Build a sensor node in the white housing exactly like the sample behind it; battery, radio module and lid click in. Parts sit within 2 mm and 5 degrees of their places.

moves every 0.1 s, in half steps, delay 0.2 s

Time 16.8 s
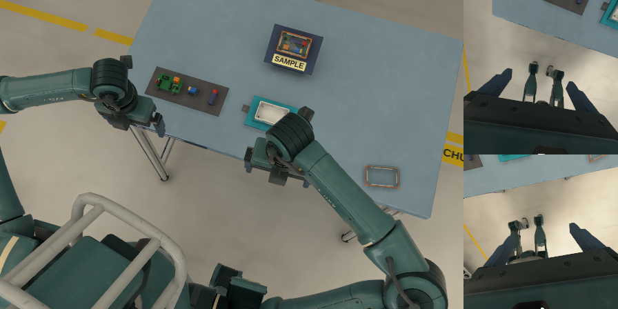C571 R521712313500600500596501472110e568670255 L445723346501600500596499473110e371685338

hold
B503502500
B512508499
B524516497
B534523496
B542528495
B546531494
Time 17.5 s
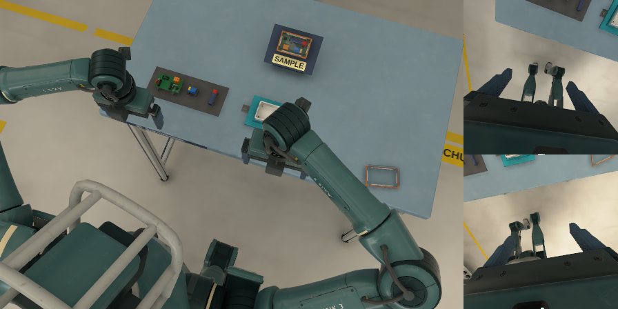C571 R519712323499600501596501472110e564670264 L442722356501600501596499472110e368685349

B548532494
B546530495
B540527495
B533522496
B522515497
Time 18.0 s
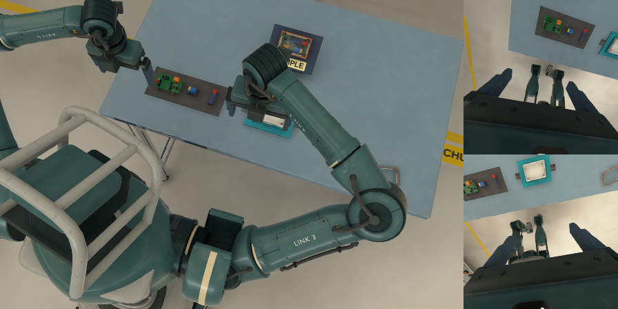C571 R512712348500600500595500470110e557670285 L436723382501600500596499470110e363685374

B511507499
hold
hold
hold
hold
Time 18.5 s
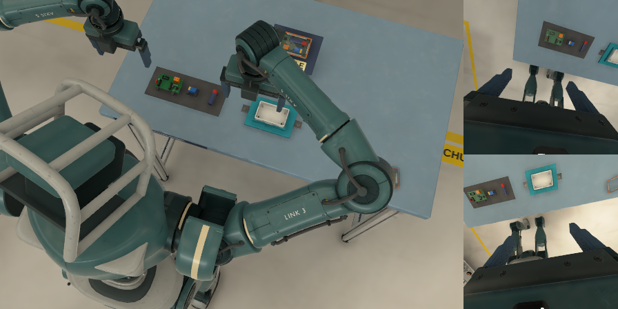C571 R510712356500600500595500469110e554670296 L434723391501600500595499470110e360685387

hold
hold
R491510508500500500460 L487500506
R478524522500500500460 L468500514
R465540538500500500460 L446500526
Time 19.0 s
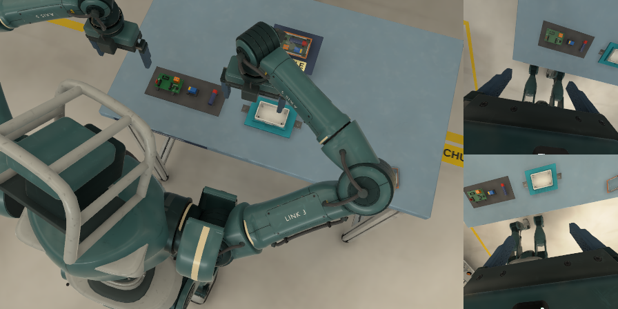C571 R510712356499600500595501469110e554670296 L434723391501600500595499470110e360685386

R454552550500500500460 L428500533
R447558554500502500460e468492567 L419502537
R447562557500502500460e463494570 L422502537499500503500
R447560557500500500460 L441500527
R447562557 L462498518
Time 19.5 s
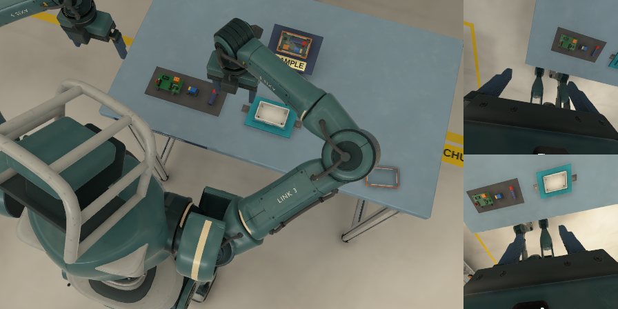C571 R498725368500600500595500468066e549668309 L417723399501600500595499470110e347689383

R447562557 L481500510
R447562557
R448560559503502501500e449518568 L500500500
R446562560e445522565
R445562558e444530564
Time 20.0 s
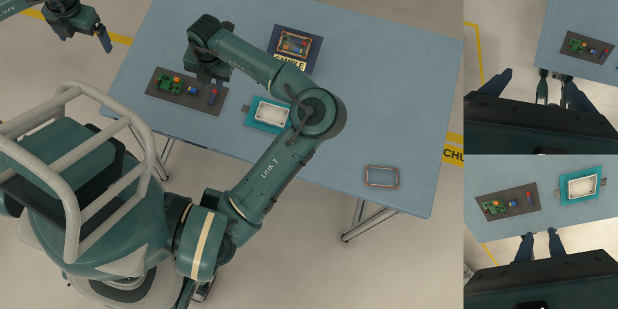C571 R483742383500600499595500468030e537672329 L409723402500600500595500470110e341691380

R447562557
R448560559
R448562559502500499500
R447560557
R450556555
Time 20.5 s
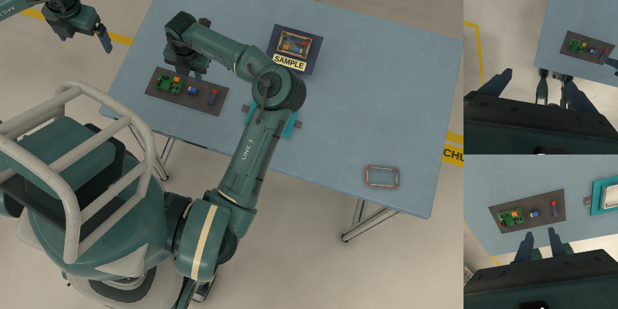C571 R468759399500600500595500468030e521681346 L409723402500600500595500470110e341691380

R462544544
R475530528
R488514515
hold
R501500502500502500500
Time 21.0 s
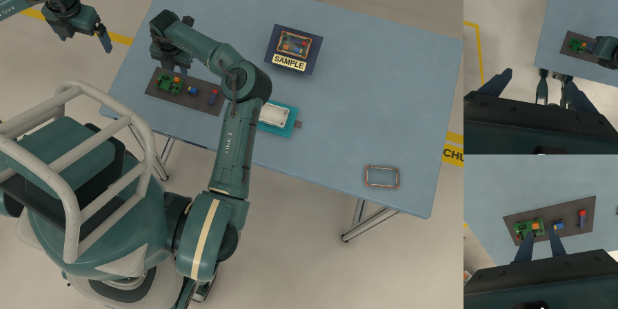C571 R457771409500600500595500468030e505694356 L409723402500600500595500470110e341691380

hold
hold
R491512501
R485526503
R488542503
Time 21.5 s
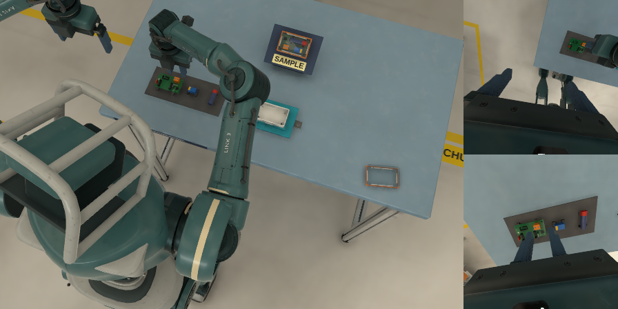C571 R457771410500600500594500467030e505694356 L409723402500600500595500470110e341691380

R494548502e487522506
R498542501
R498526501
R499514498
R500504500
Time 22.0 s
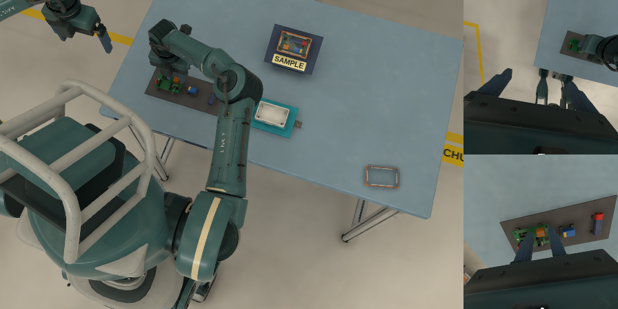C571 R454781410500600500594500467030e502699357 L409723402500600500595500470110e341691380

hold
R500498500500500500493
hold
R500500500
R500500500500500500493
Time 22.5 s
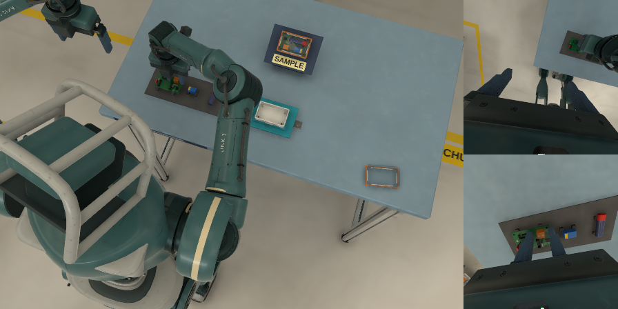C571 R454782410500600500594500467023e501700357 L409723402500600500595500470110e341691380

hold
R500500500500500500494
hold
hold
R500498500
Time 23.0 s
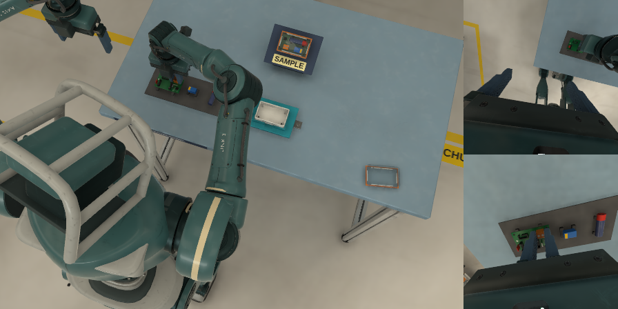C571 R454782410500600500594500467015e501700357 L409723402500600500595500470110e341691380

R500488500500500500494
R500476500500500500504
R500460500
R500448500
R500454500
R500468500
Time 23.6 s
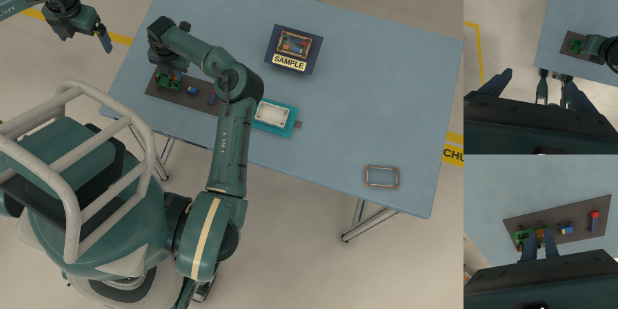C571 R454776410500600500594500467015e502697357 L409723402500600500595500470110e341691380

R500484500
hold
hold
hold
R511500495500516500500
R524500489501532502500
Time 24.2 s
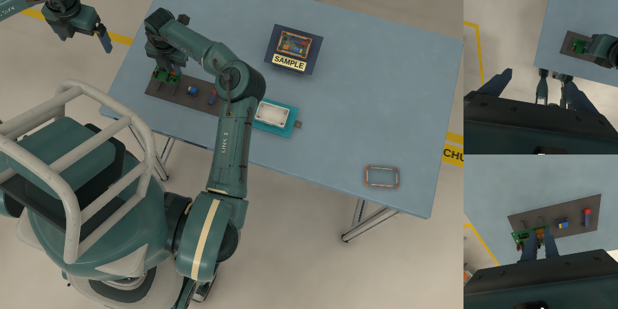C571 R454770410500600500594500467015e503694356 L409723402500600500595500470110e341691380

R537500480501550502500
R546500475500566500500e536468481
R551500471500574500500
R555500471500576500500
R555500471500576500500
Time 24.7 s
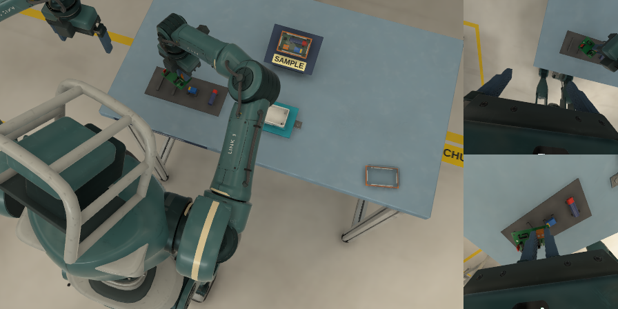C571 R463770406500600500572500431015e509689353 L409723402500600500595500470110e341691380

R553500472500576500500
R552500470500576500500e540480474
R552500470500576500500e543488474
R553500472500576500500e549498472
R553500472498576501500e551504471
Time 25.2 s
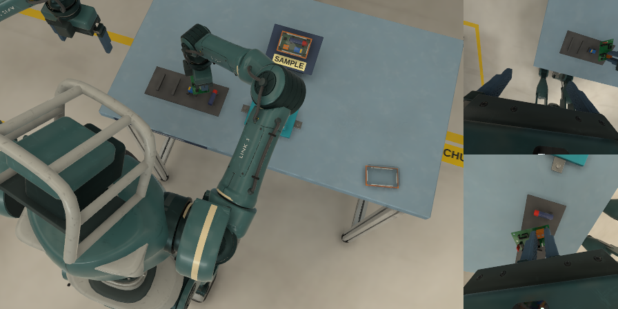C571 R478770398500600501509501400015e521682346 L409723402500600500595500470110e341691380

R555502471498578501500e553508467
R553502472499576498500e552512466
R552500470499576498500e549510465
R552500470500576500500e548510461
R553500472500576500500e546510460
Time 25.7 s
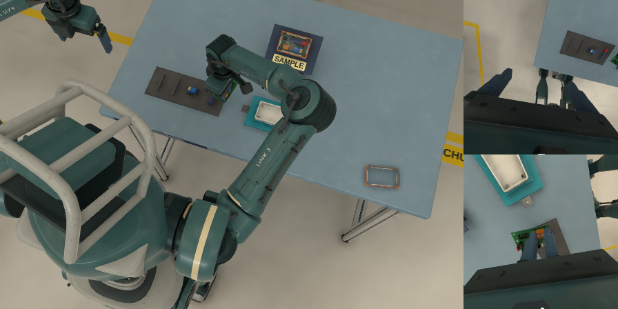C571 R493770391500600500441500419015e535683338 L409723402500600500595500470110e341691380

R553500472500576500500e545514459
R552500473500576500500e542514458
R553502472500576500500e541520456
R553500472500576500500e538520456
R549500472498570501500e532512457
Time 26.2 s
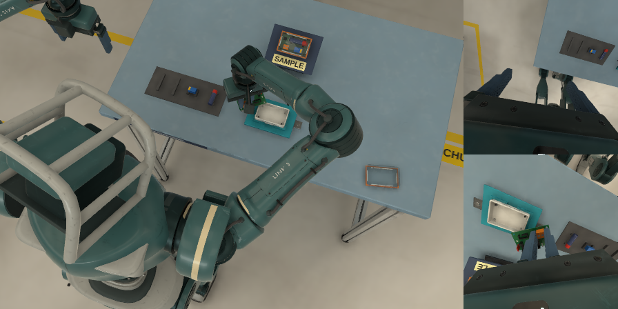C571 R508770383499600501402500478015e548686327 L409723402500600500595500470110e341691380

R539500479498556501500e524514467
R527500487499540498500e519518475
R514500493499522498500
hold
hold
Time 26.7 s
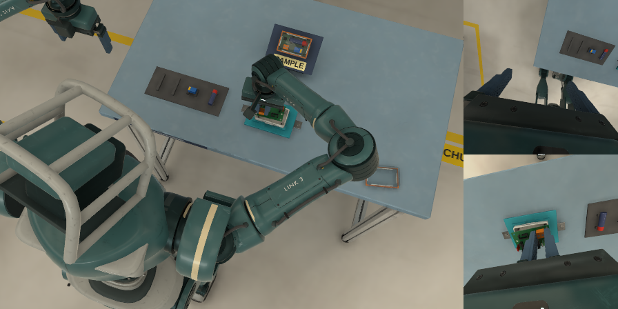C571 R519770378499600500405499530015e556691317 L409723402500600500595500470110e341691380

R504512507500502500500
R509526513500504500500
R507536514
R505538511502502499500
R503532505
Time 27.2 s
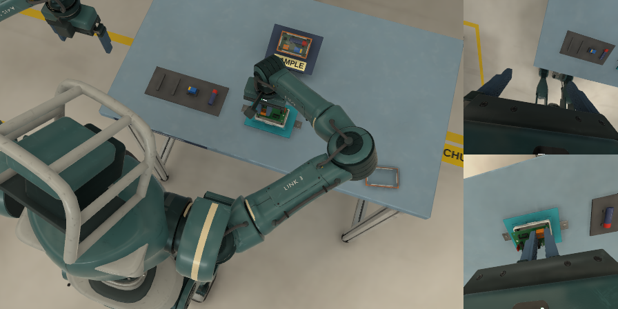C571 R520775380499600499406499533015e556694319 L409723402500600500595500470110e341691380

R501522502
R500516500
R499516498
hold
R500502500
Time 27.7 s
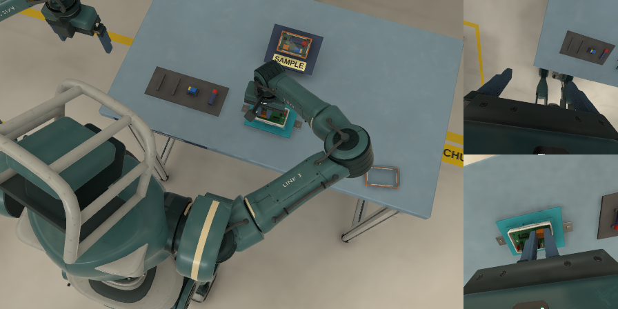C571 R520781381500600500406500533015e556696320 L409723402500600500595500470110e341691380

hold
hold
R500502500500500500510
R500502500500500500506
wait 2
R501492502
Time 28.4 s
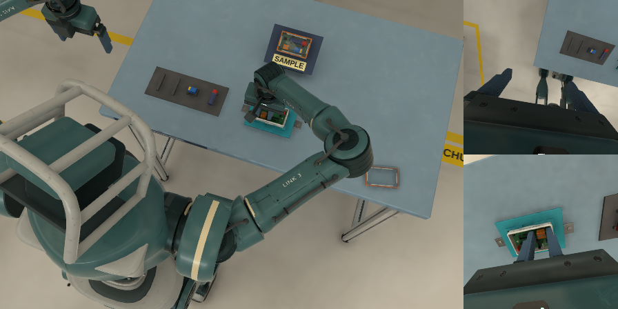C571 R521782380500600500406500534021e556697320 L409723402500600500595500470110e341691380

R501478502
R491462504
R477452508
R454460521500500500507
R428484533
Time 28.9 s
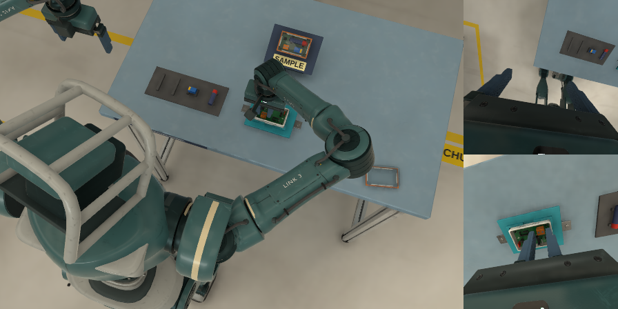C571 R520778381500600500406499533021e556695320 L409723402500600500595500470110e341691380

R412504541e447492571
R408508542500498500500
R408508542
R411508540500498500500
R422506535
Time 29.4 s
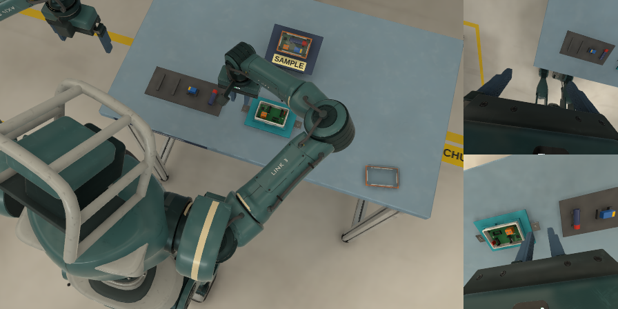C571 R498774390500600500405500533028e541692337 L409723402500600500595500470110e341691380

R443504526
R467504515
R487502506
hold
hold
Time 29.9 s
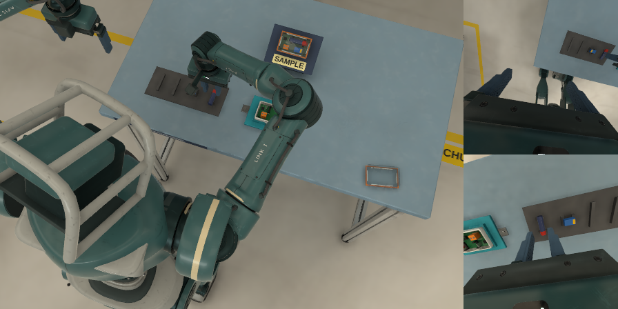C571 R482775397500600500405500532028e531694345 L409723402500600500595500470110e341691380

R502514499
R503528501501502497500
R503540501
R500544500500502500500
R500538500
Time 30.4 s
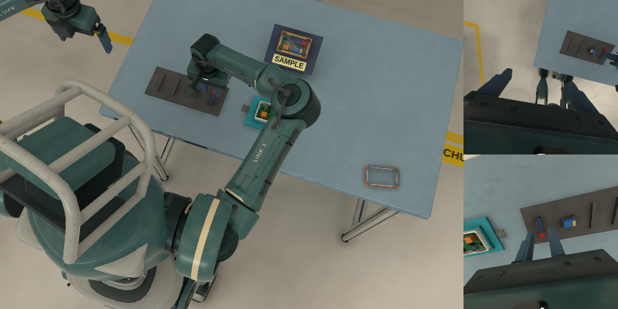C571 R482778397500600500405500533028e531696346 L409723402500600500595500470110e341691380

R500526500
hold
hold
R500500500
R500500500500500500472
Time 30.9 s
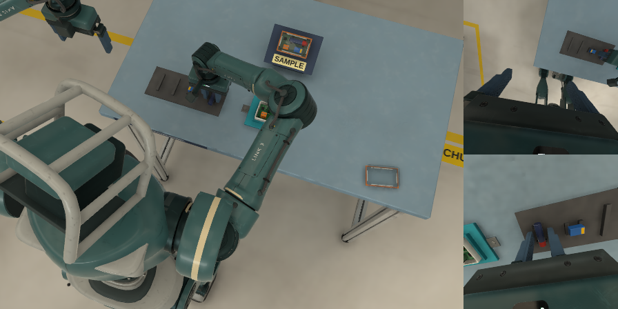C571 R482786397500600500406500533028e530700347 L409723402500600500595500470110e341691380

hold
hold
hold
hold
hold
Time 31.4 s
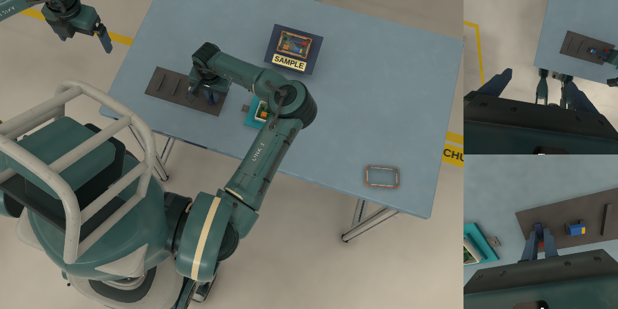C571 R482786397500600500406500534013e530700347 L409723402500600500595500470110e341691380

R498494501
R498482501
R500466500
R502452499e502468492
R502450499
R500460500
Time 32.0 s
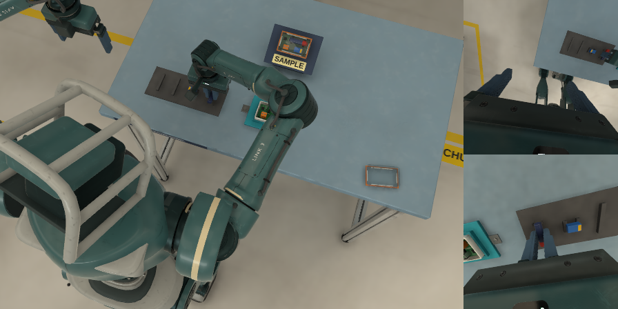C571 R482781397500600500406500533012e530696346 L409723402500600500595500470110e341691380

R500476500
L500500500
hold
hold
R512500497502512499500
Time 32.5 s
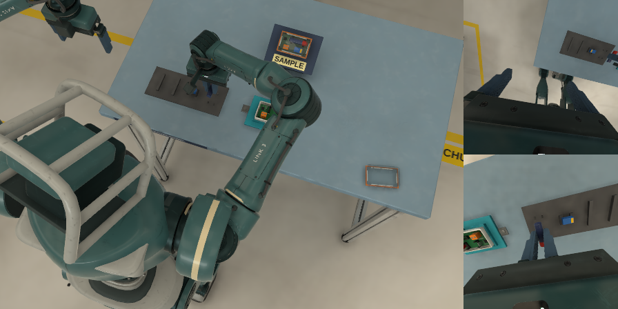C571 R482774397500600500406500533012e531693345 L409723402500600500595500470110e341691380

R526500492504528499500
R548500485507546500500
R563500480507560500500
R574498477509570499500
R576498476510574501500
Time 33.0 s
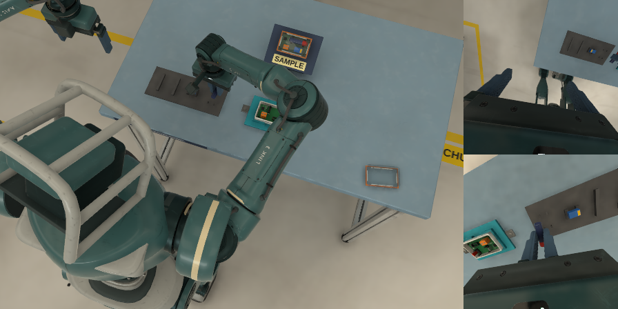C571 R488774395501600503414499551012e535691342 L409723402500600500595500470110e341691380

R576498476511574502500
R576500476511572502500
R576500476511572505500e548510442
R574500477512574507500e552526437
R574500477512572507500e547532437
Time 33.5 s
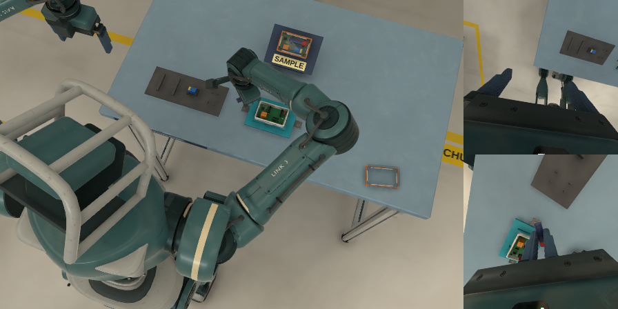C571 R508774390504599511465491593012e548688328 L409723402500600500595500470110e341691380

R569498481512566507500
R552500485509550506500
R534500490508534504500
R518500495504518502500
R506500498500506500500
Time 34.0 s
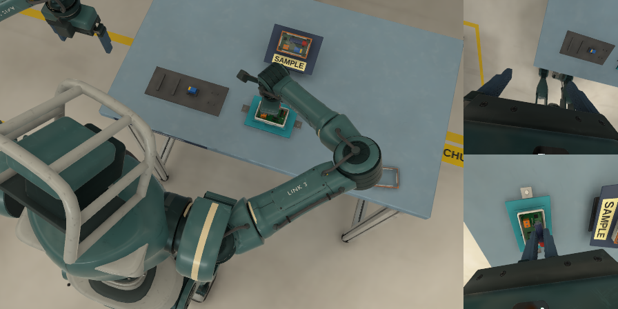C571 R527773384506598518526481595012e559694312 L409723402500600500595500470110e341691380

hold
hold
R500514500501498502500
R500528500
R502532499501500502500
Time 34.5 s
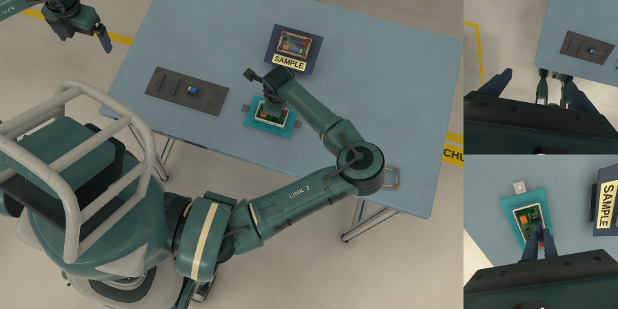C571 R529773384507598519533479592012e560695311 L409723402500600500595500470110e341691380

R500528500
R500524500e504522499
R500520500e504524499
R500518500
R499522498
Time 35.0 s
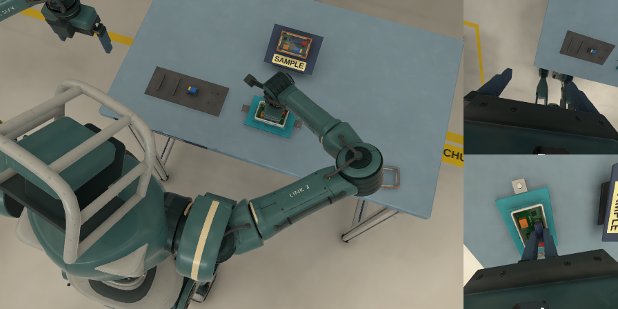C571 R529781384506598520533479592012e561699311 L409723402500600500595500470110e341691380

hold
hold
R499508498
R499504498
R499498498
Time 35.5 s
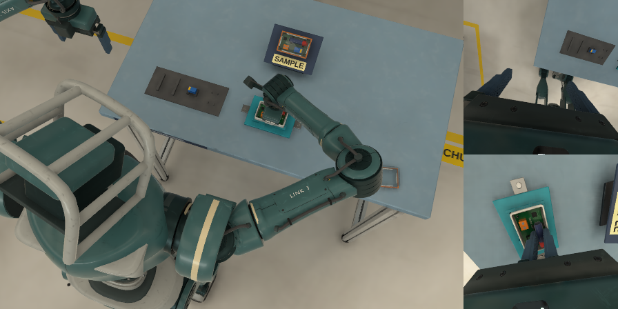C571 R529782384506598521533478592012e561701311 L409723402500600500595500470110e341691380

R500492500
R500492500
hold
hold
hold
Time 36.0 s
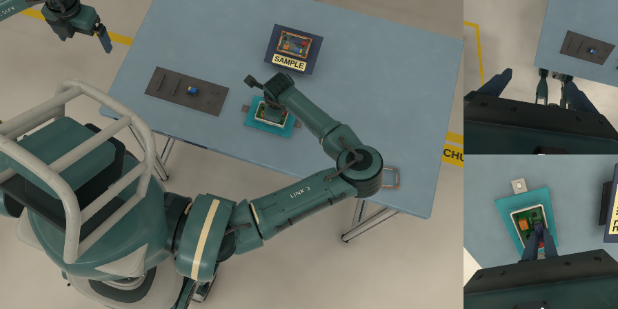C571 R529781384506598520533479592012e561700311 L409723402500600500595500470110e341691380

R500504500
R500506500500500500510
R500506500500500500504
hold
hold
R499498498
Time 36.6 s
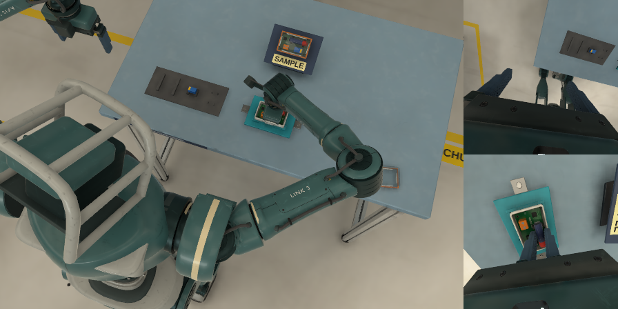C571 R529782384506598520533479592016e561701311 L409723402500600500595500470110e341691380

R498484497
R498468497500498500500
R484456501499488498500
R465452509495474496521
R435468521490452492500
R412490530487436492500e457480576
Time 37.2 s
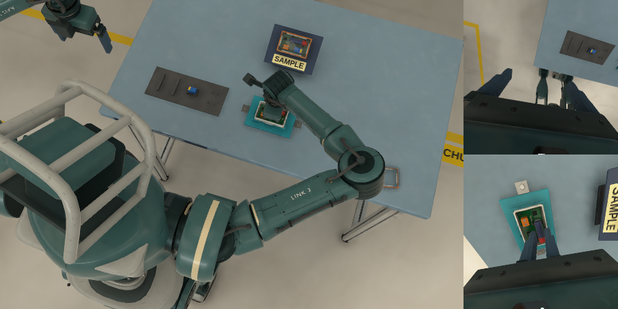C571 R527775383505598520527480594016e560697312 L409723402500600500595500470110e341691380

R401502532487428492500e448488585
R399500533487426492500e443496584
R398502531488426493500e439500579
R399502533489426495500e437502571
R399502533489426498500
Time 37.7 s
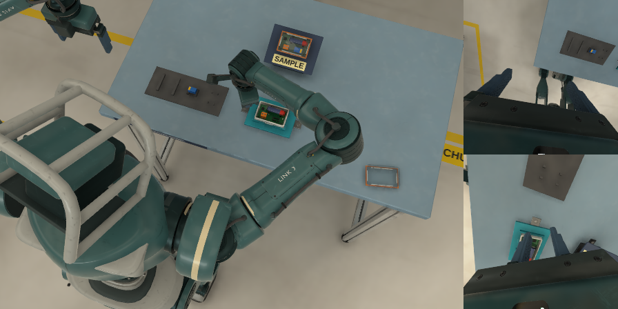C571 R505772390504599512472490595037e549695329 L409723402500600500595500470110e341691380

R399500533489426498500
R403502531490428499500
R411502528491434501500
R432500521494450502500
R457500514497468502500
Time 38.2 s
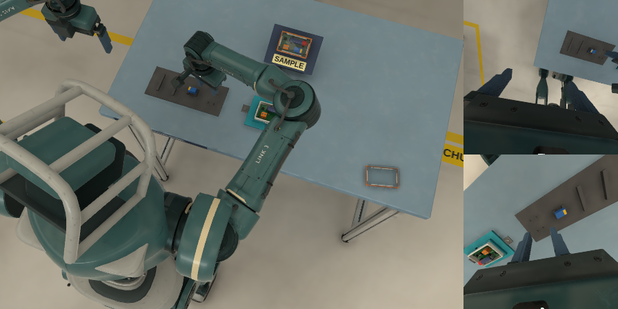C571 R477773398501600503417500556037e530697347 L409723402500600500595500470110e341691380

R481500508500484500500
hold
R500500500
R500500500
R501502502
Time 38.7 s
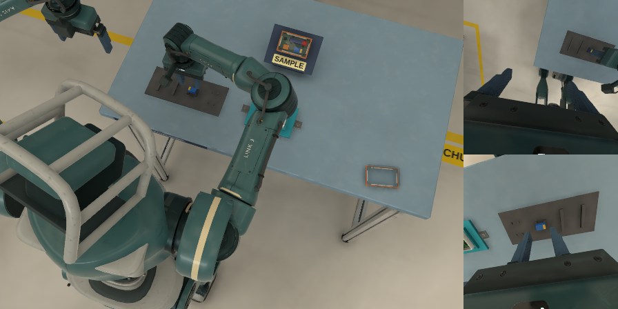C571 R466773401501600500405501531037e521700352 L409723402500600500595500470110e341691380

R502514503
R502528503498502501500
R502538503
R501542502500502500500
R500538500
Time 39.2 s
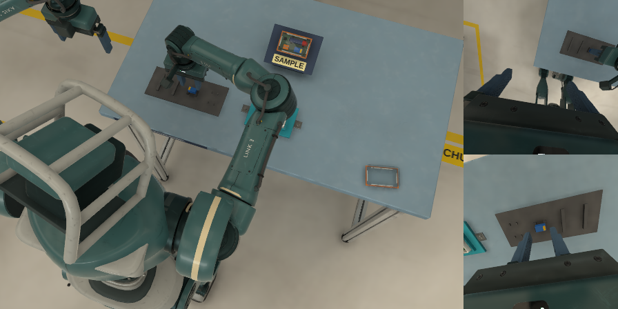C571 R467778402500600500405500532037e520703352 L409723402500600500595500470110e341691380

R500526500
R501512502
R500504500
hold
R500500500500500500462
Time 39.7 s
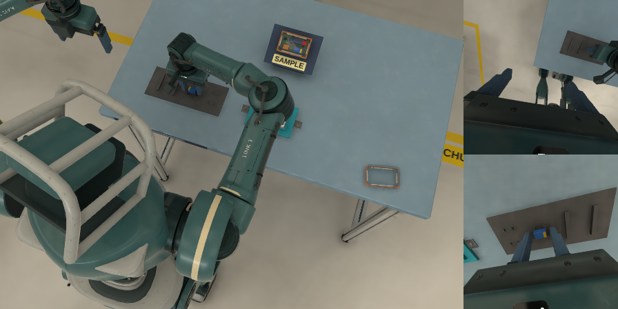C571 R467784402500600500406500533037e520706353 L409723402500600500595500470110e341691380

hold
hold
hold
hold
hold
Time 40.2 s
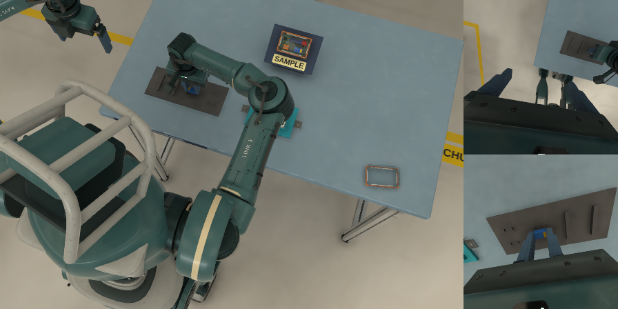C571 R467784402500600500406500533023e520706353 L409723402500600500595500470110e341691380

R500498500
R500488500
R500476500
R500460500
R500448500
R500452500
R500468500
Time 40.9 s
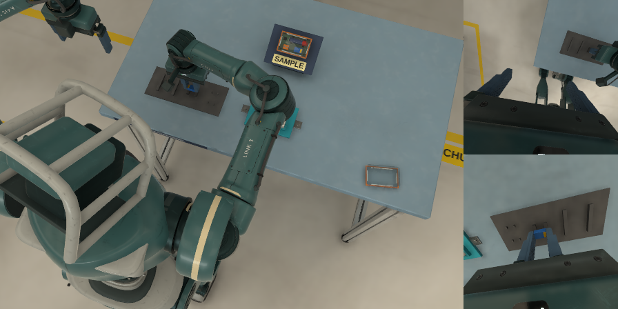C571 R467777402500600500406500533023e520702352 L409723402500600500595500470110e341691380

R500484500
hold
hold
hold
R509500496500486500500
R522500490500468500500
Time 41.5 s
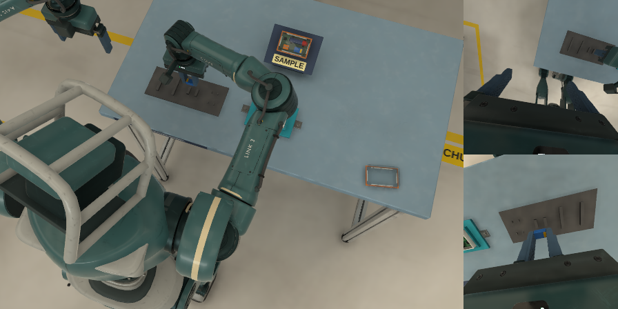C571 R467771402500600500406500533023e521700352 L409723402500600500595500470110e341691380

R536500486500448500500
R546502482500434500500e541498478
R551502479498426501500e544496473
R552500477498424501500
R552500477500424500500
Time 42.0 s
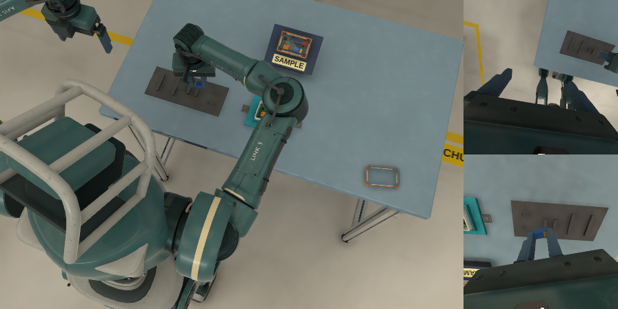C571 R474771399500600500400500497023e528700348 L409723402500600500595500470110e341691380

R552500477500424500500
R551500479498424501500
R551500479499424498500
R552500477499422498500
R552500477500422500500
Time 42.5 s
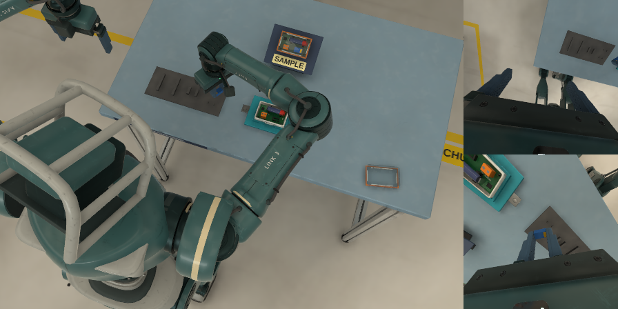C571 R490771393499600500431500428023e542701338 L409723402500600500595500470110e341691380

R552500477498424501500
R552502477498424501500
R551502479500422500500e530496461
R552500477499422498500e526498463
R551498479499424498500e527502461
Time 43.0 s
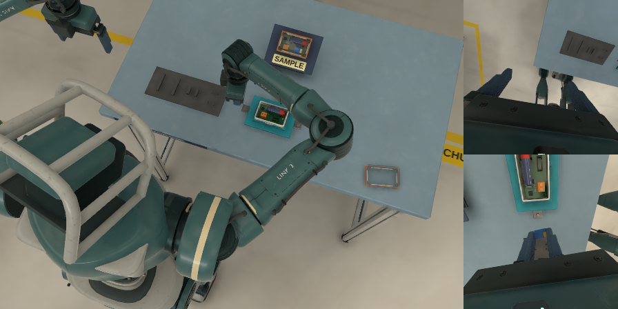C571 R504772387499600500496500400023e551702328 L409723402500600500595500470110e341691380

R552500477500422500500e527506458
R552500477500422500500e524506460
R551500479499424498500e521504462
R551502479499424498500e520502461
R549500480500428500500
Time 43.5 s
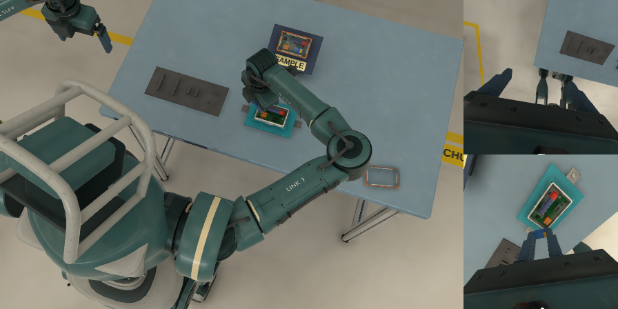C571 R517771382500600501558501418023e557703319 L409723402500600500595500470110e341691380

R539500483500442500500
R528500488499458498500
R514500496499478498500
R504500499500492500500
R500500500
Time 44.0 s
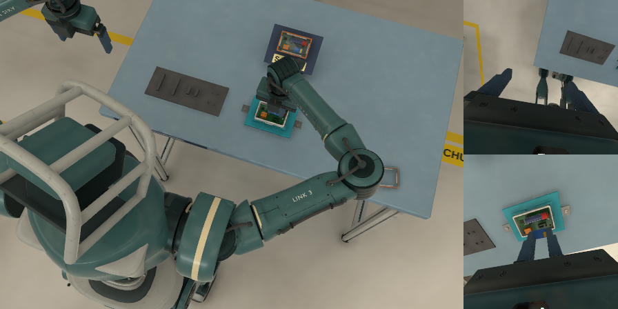C571 R529772377501600500594500465023e562704310 L409723402500600500595500470110e341691380

hold
hold
R499512498
R498526497
R499534498
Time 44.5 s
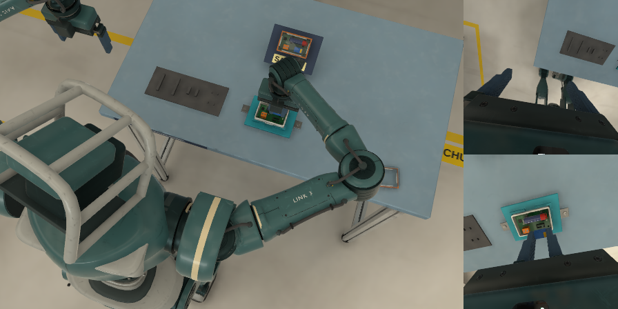C571 R529772377500600501594500466023e562704310 L409723402500600500595500470110e341691380

R500534500
R500526500
R500520500
R500516500
R500520500
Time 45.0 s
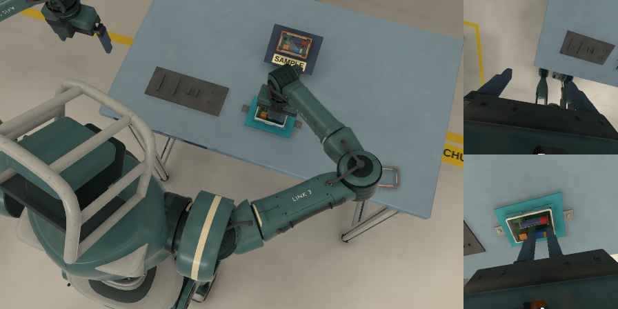C571 R529780377500600500594500466023e562707311 L409723402500600500595500470110e341691380

R500524500
R500530500
hold
hold
R502516499
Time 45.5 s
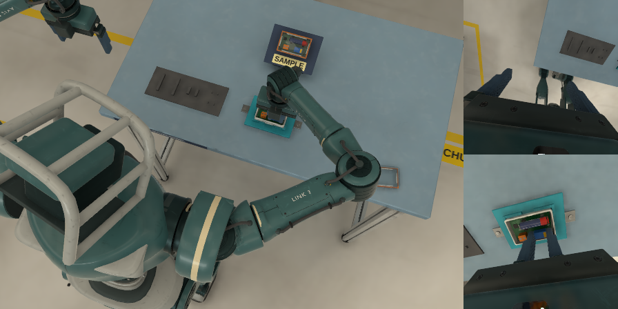C571 R529781377501600501594500466023e562708311 L409722402500600500595500470110e341691380

R502510499
R502502499
R500496500
R500494500
hold
hold
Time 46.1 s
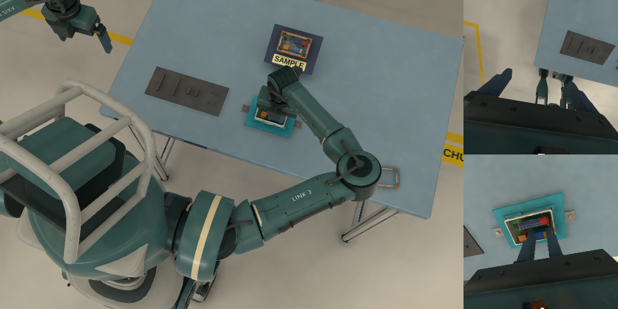C571 R529781377500600500594500466023e562708311 L409723402500600500595500470110e341691380

hold
R500504500
R500508500501500502510
R500506500501500502505
R502502499500500500500
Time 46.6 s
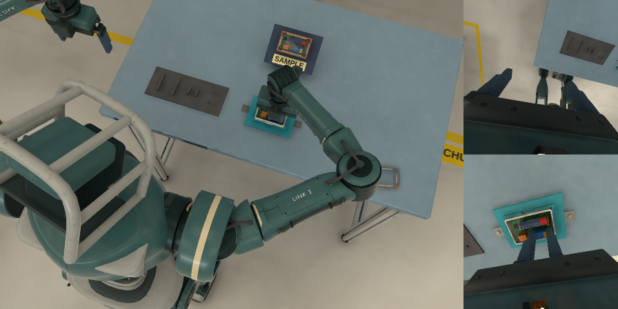C571 R529781377500600501594500466025e562708311 L409723402500600500595500470110e341691380

hold
R500498500
R500484500
R502470499500502500500
R510456493500506500500
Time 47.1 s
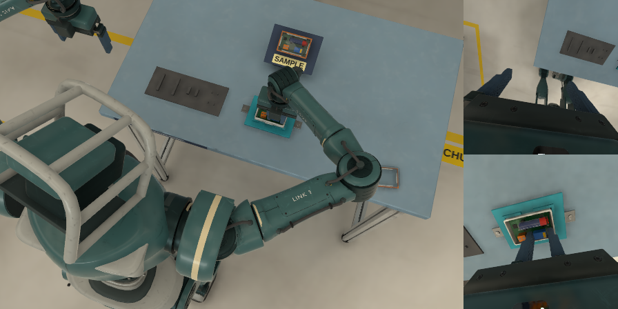C571 R529780377500600501594500466028e562708311 L409723402500600500595500470110e341691380

R526452485500514500540e509478470
R552470470500528500540e514486452
R577492456500540500540e517500436
R587504450500544500538
R588506449498544501500
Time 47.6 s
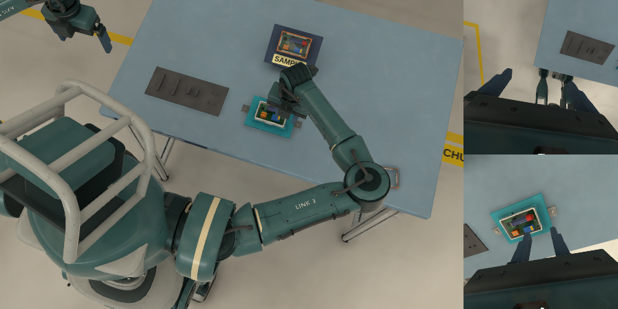C571 R537772372500600501588500452043e564705304 L409723402500600500595500470110e341691380

R587504450498544501500
R587504450500546500500
R587506450500546500500
R587506450499546498500
R587504450499546498500
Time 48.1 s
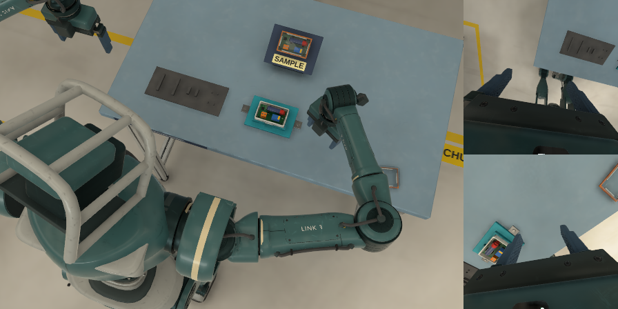C571 R562773359500600501560501420076e567708285 L409723402500600500595500470110e341691380

R587504450500546500500
R587504450500544500500
R588506451497544499500
R586506453497544499500
R578504455500542500500
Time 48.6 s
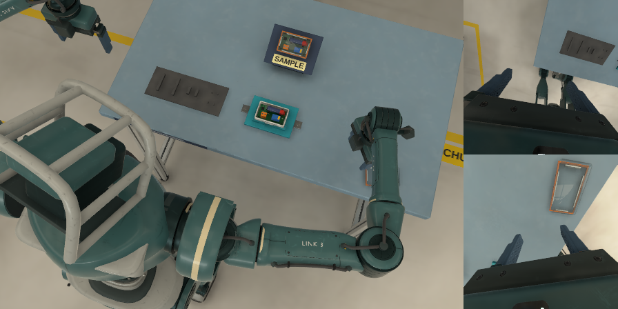C571 R588774344500600500517500401076e567710272 L409723402500600500595500470110e341691380

R561502465502532499500
R539502476499520498500
R519502490499510498500
hold
hold
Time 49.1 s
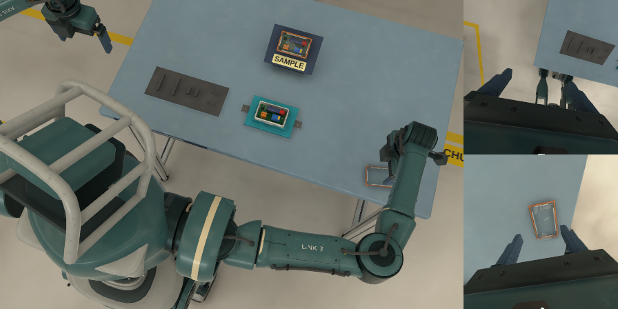C571 R602775336499600500491500400076e567711270 L409723402500600500595500470110e341691380

hold
R500510493500502500500
R500524486
R500538486500502500500
R499546491500502500500
R499540496
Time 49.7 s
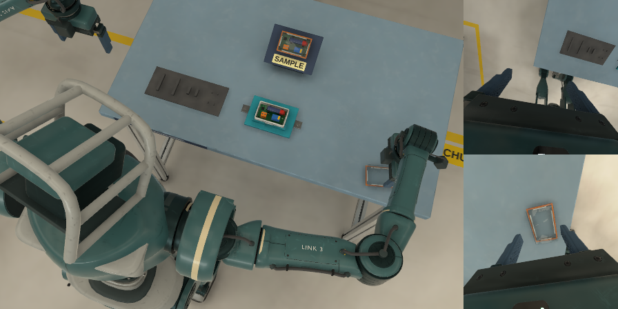C571 R602778335500600500490500401076e567712269 L409723402500600500595500470110e341691380

R500526500
R498512501
R498504501
hold
R500500500500500500460
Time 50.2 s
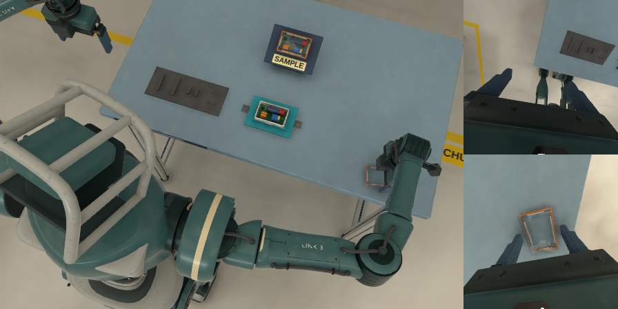C571 R602786334500600500489500401076e567712270 L409723402500600500595500470110e341691380

R500500500500500500460
R500500500500500500460
R500500500500500500460
R500500500500500500460
R500500500500500500490
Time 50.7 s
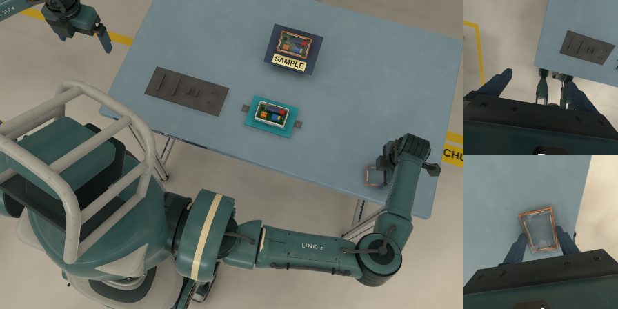C571 R602786334500600500489500401057e567712270 L409723402500600500595500470110e341691380

R500498500500500500490
R500488500500500500490
R500476500
R500460500
R501448502
R502454499
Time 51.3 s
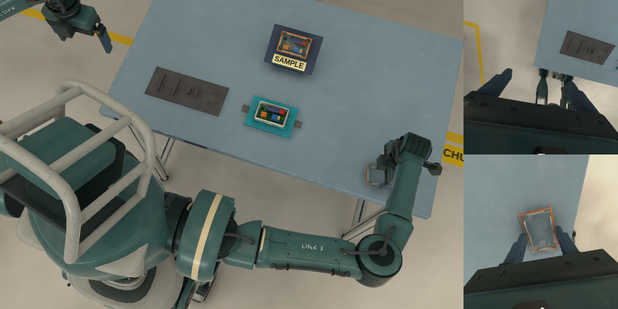C571 R602783334500600500489500401057e567712269 L409723402500600500595500470110e341691380

R502468499
R500484500
hold
hold
hold
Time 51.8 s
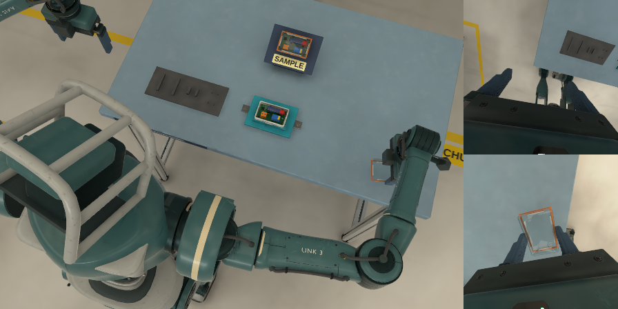C571 R602773334500600500489500401057e566711268 L409723402500600500595500470110e341691380

R483500511500502500500
R465498523
R442498539500504500500
R424498548500508500500
R412498556500508500500
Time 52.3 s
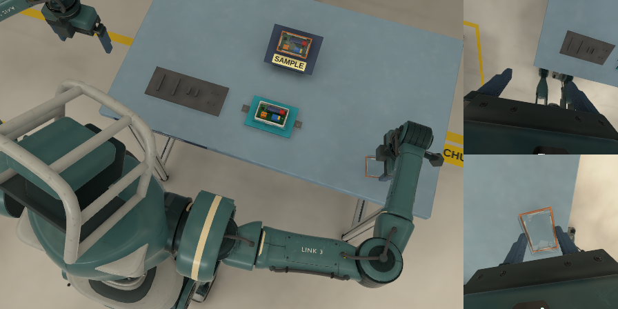C571 R597773337500600500488500401057e567711268 L409723402500600500595500470110e341691380

R411496557501508502500
R411496557501508502500
R411496557501508502500
R412498559500508500500e502492554
R410498560500508500500e499490560
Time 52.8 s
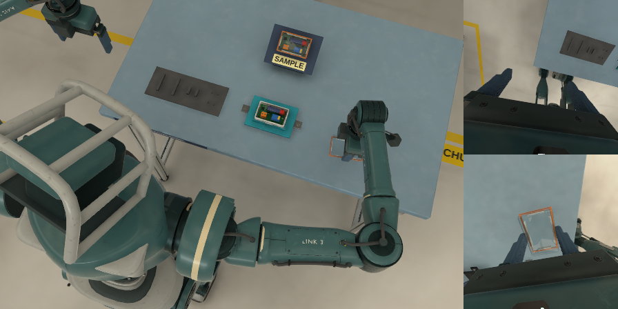C571 R573773352500600500480500402057e567711275 L409723402500600500595500470110e341691380

R412496559501508502500e497488564
R412496556501508502500e495496568
R413496557500506500500e489494574
R413498557500506500500
R413496557500508500500
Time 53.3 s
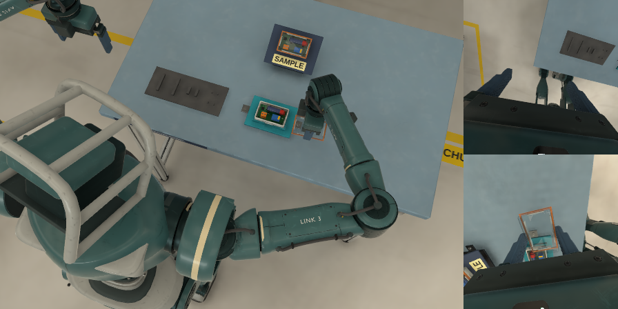C571 R546772369500600500473500404057e566709296 L409723402500600500595500470110e341691380

R416496554501508502500
R437498542501506502500
R457498529
R478500514500502500500
R493500504
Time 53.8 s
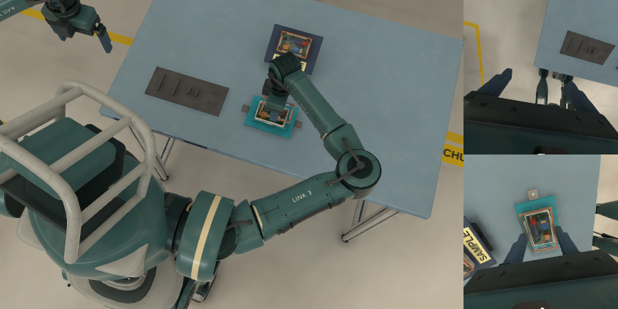C571 R527771381499600500467499406057e561708314 L409723402500600500595500470110e341691380

hold
hold
hold
R499514498497500507500
R497530499493500512500
R497536499493500512500
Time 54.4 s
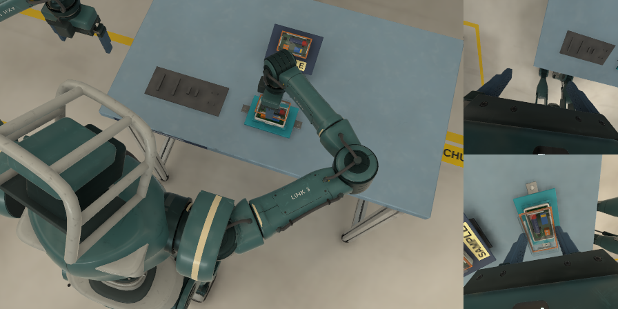C571 R526771382499600500467499406057e560708314 L409723402500600500595500470110e341691380

R498532501
R500522500499500503500
R502512499
R506504501
R507502503501500497500
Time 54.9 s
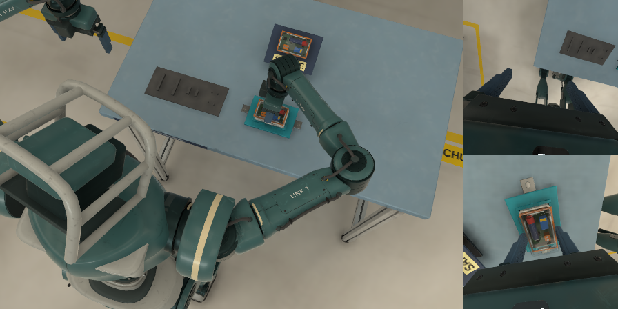C571 R525779381492600496467493406057e560712315 L409723402500600500595500470110e341691380

R503504501504500492500
R500506500508500487500
R500510500508500490500
R498516501
R497520499
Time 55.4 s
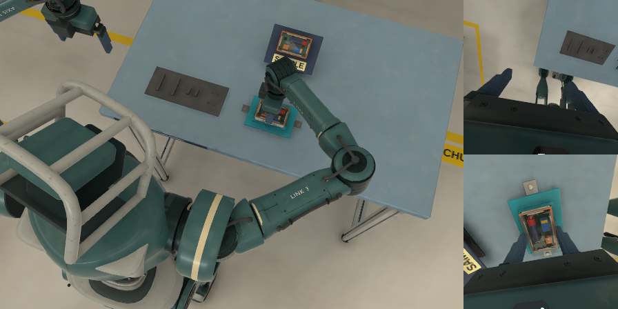C571 R526780382499600500467500406057e560712315 L409723402500600500595500470110e341691380

R497526499
R497526499
hold
R497518499
R497510499
R497502499
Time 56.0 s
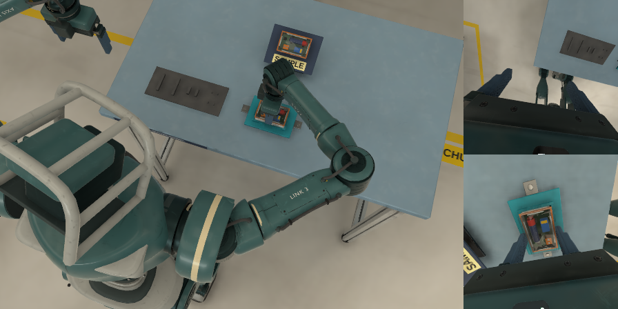C571 R526781382500600500466500406057e560712315 L409723402500600500595500470110e341691380

R497496499
R500494500
hold
hold
hold
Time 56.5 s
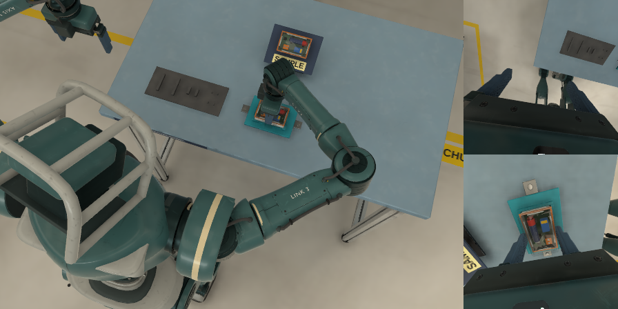C571 R526780382499600500467500406057e560712315 L409723402500600500595500470110e341691380

R498504501
R498508501500500500511
hold
R500504500
hold
R502498499
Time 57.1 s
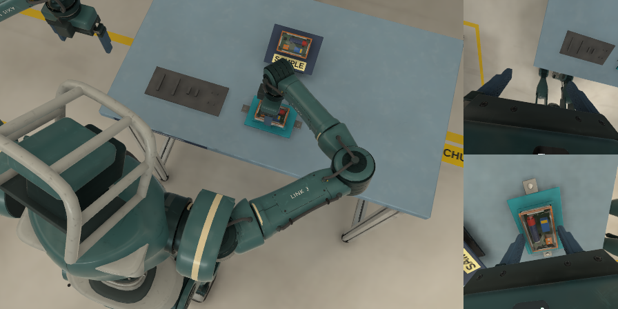C571 R526781382499600501467500406068e560712315 L409723402500600500595500470110e341691380

R502486499e501490497
R502472499e501480497
R502454496
R505442489
R520432472
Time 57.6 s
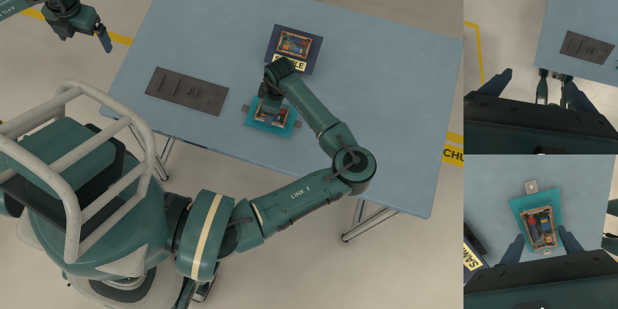C571 R526777381499600500467500406068e560709314 L409723402500600500595500470110e341691380

R533432456
R539434450499500498500
R537440451
R528454462
R519472475
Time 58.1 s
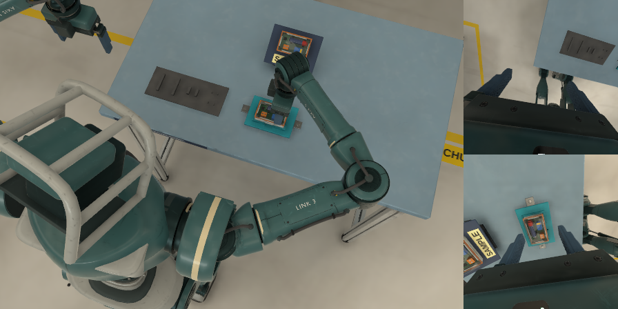C571 R534759372500600501467501406068e565704301 L409723402500600500595500470110e341691380

R511486488
hold
hold
hold
hold
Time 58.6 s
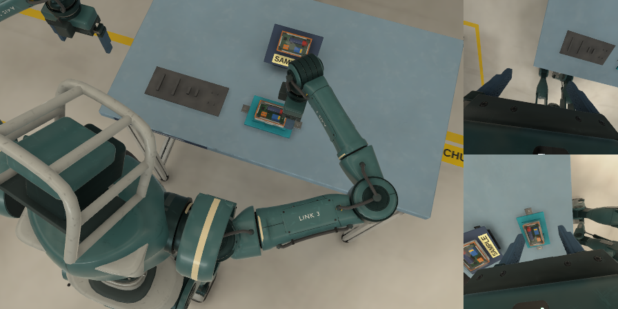C571 R537753367500600500467500406068e566703297 L409723402500600500595500470110e341691380

hold
hold
hold
hold
hold
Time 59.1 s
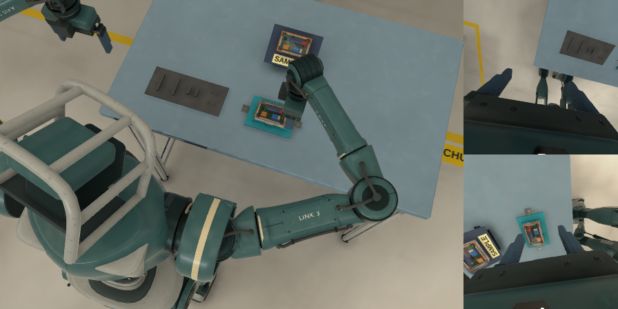C571 R537753367500600500467500406068e566703297 L409723402500600500595500470110e341691380

hold
hold
hold
hold
hold
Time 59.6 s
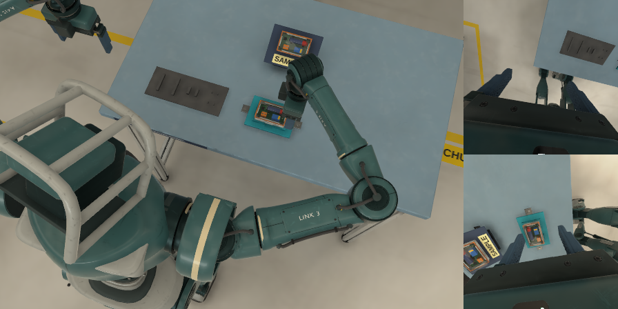C571 R537753367500600500467500406068e566703297 L409723402500600500595500470110e341691380

done
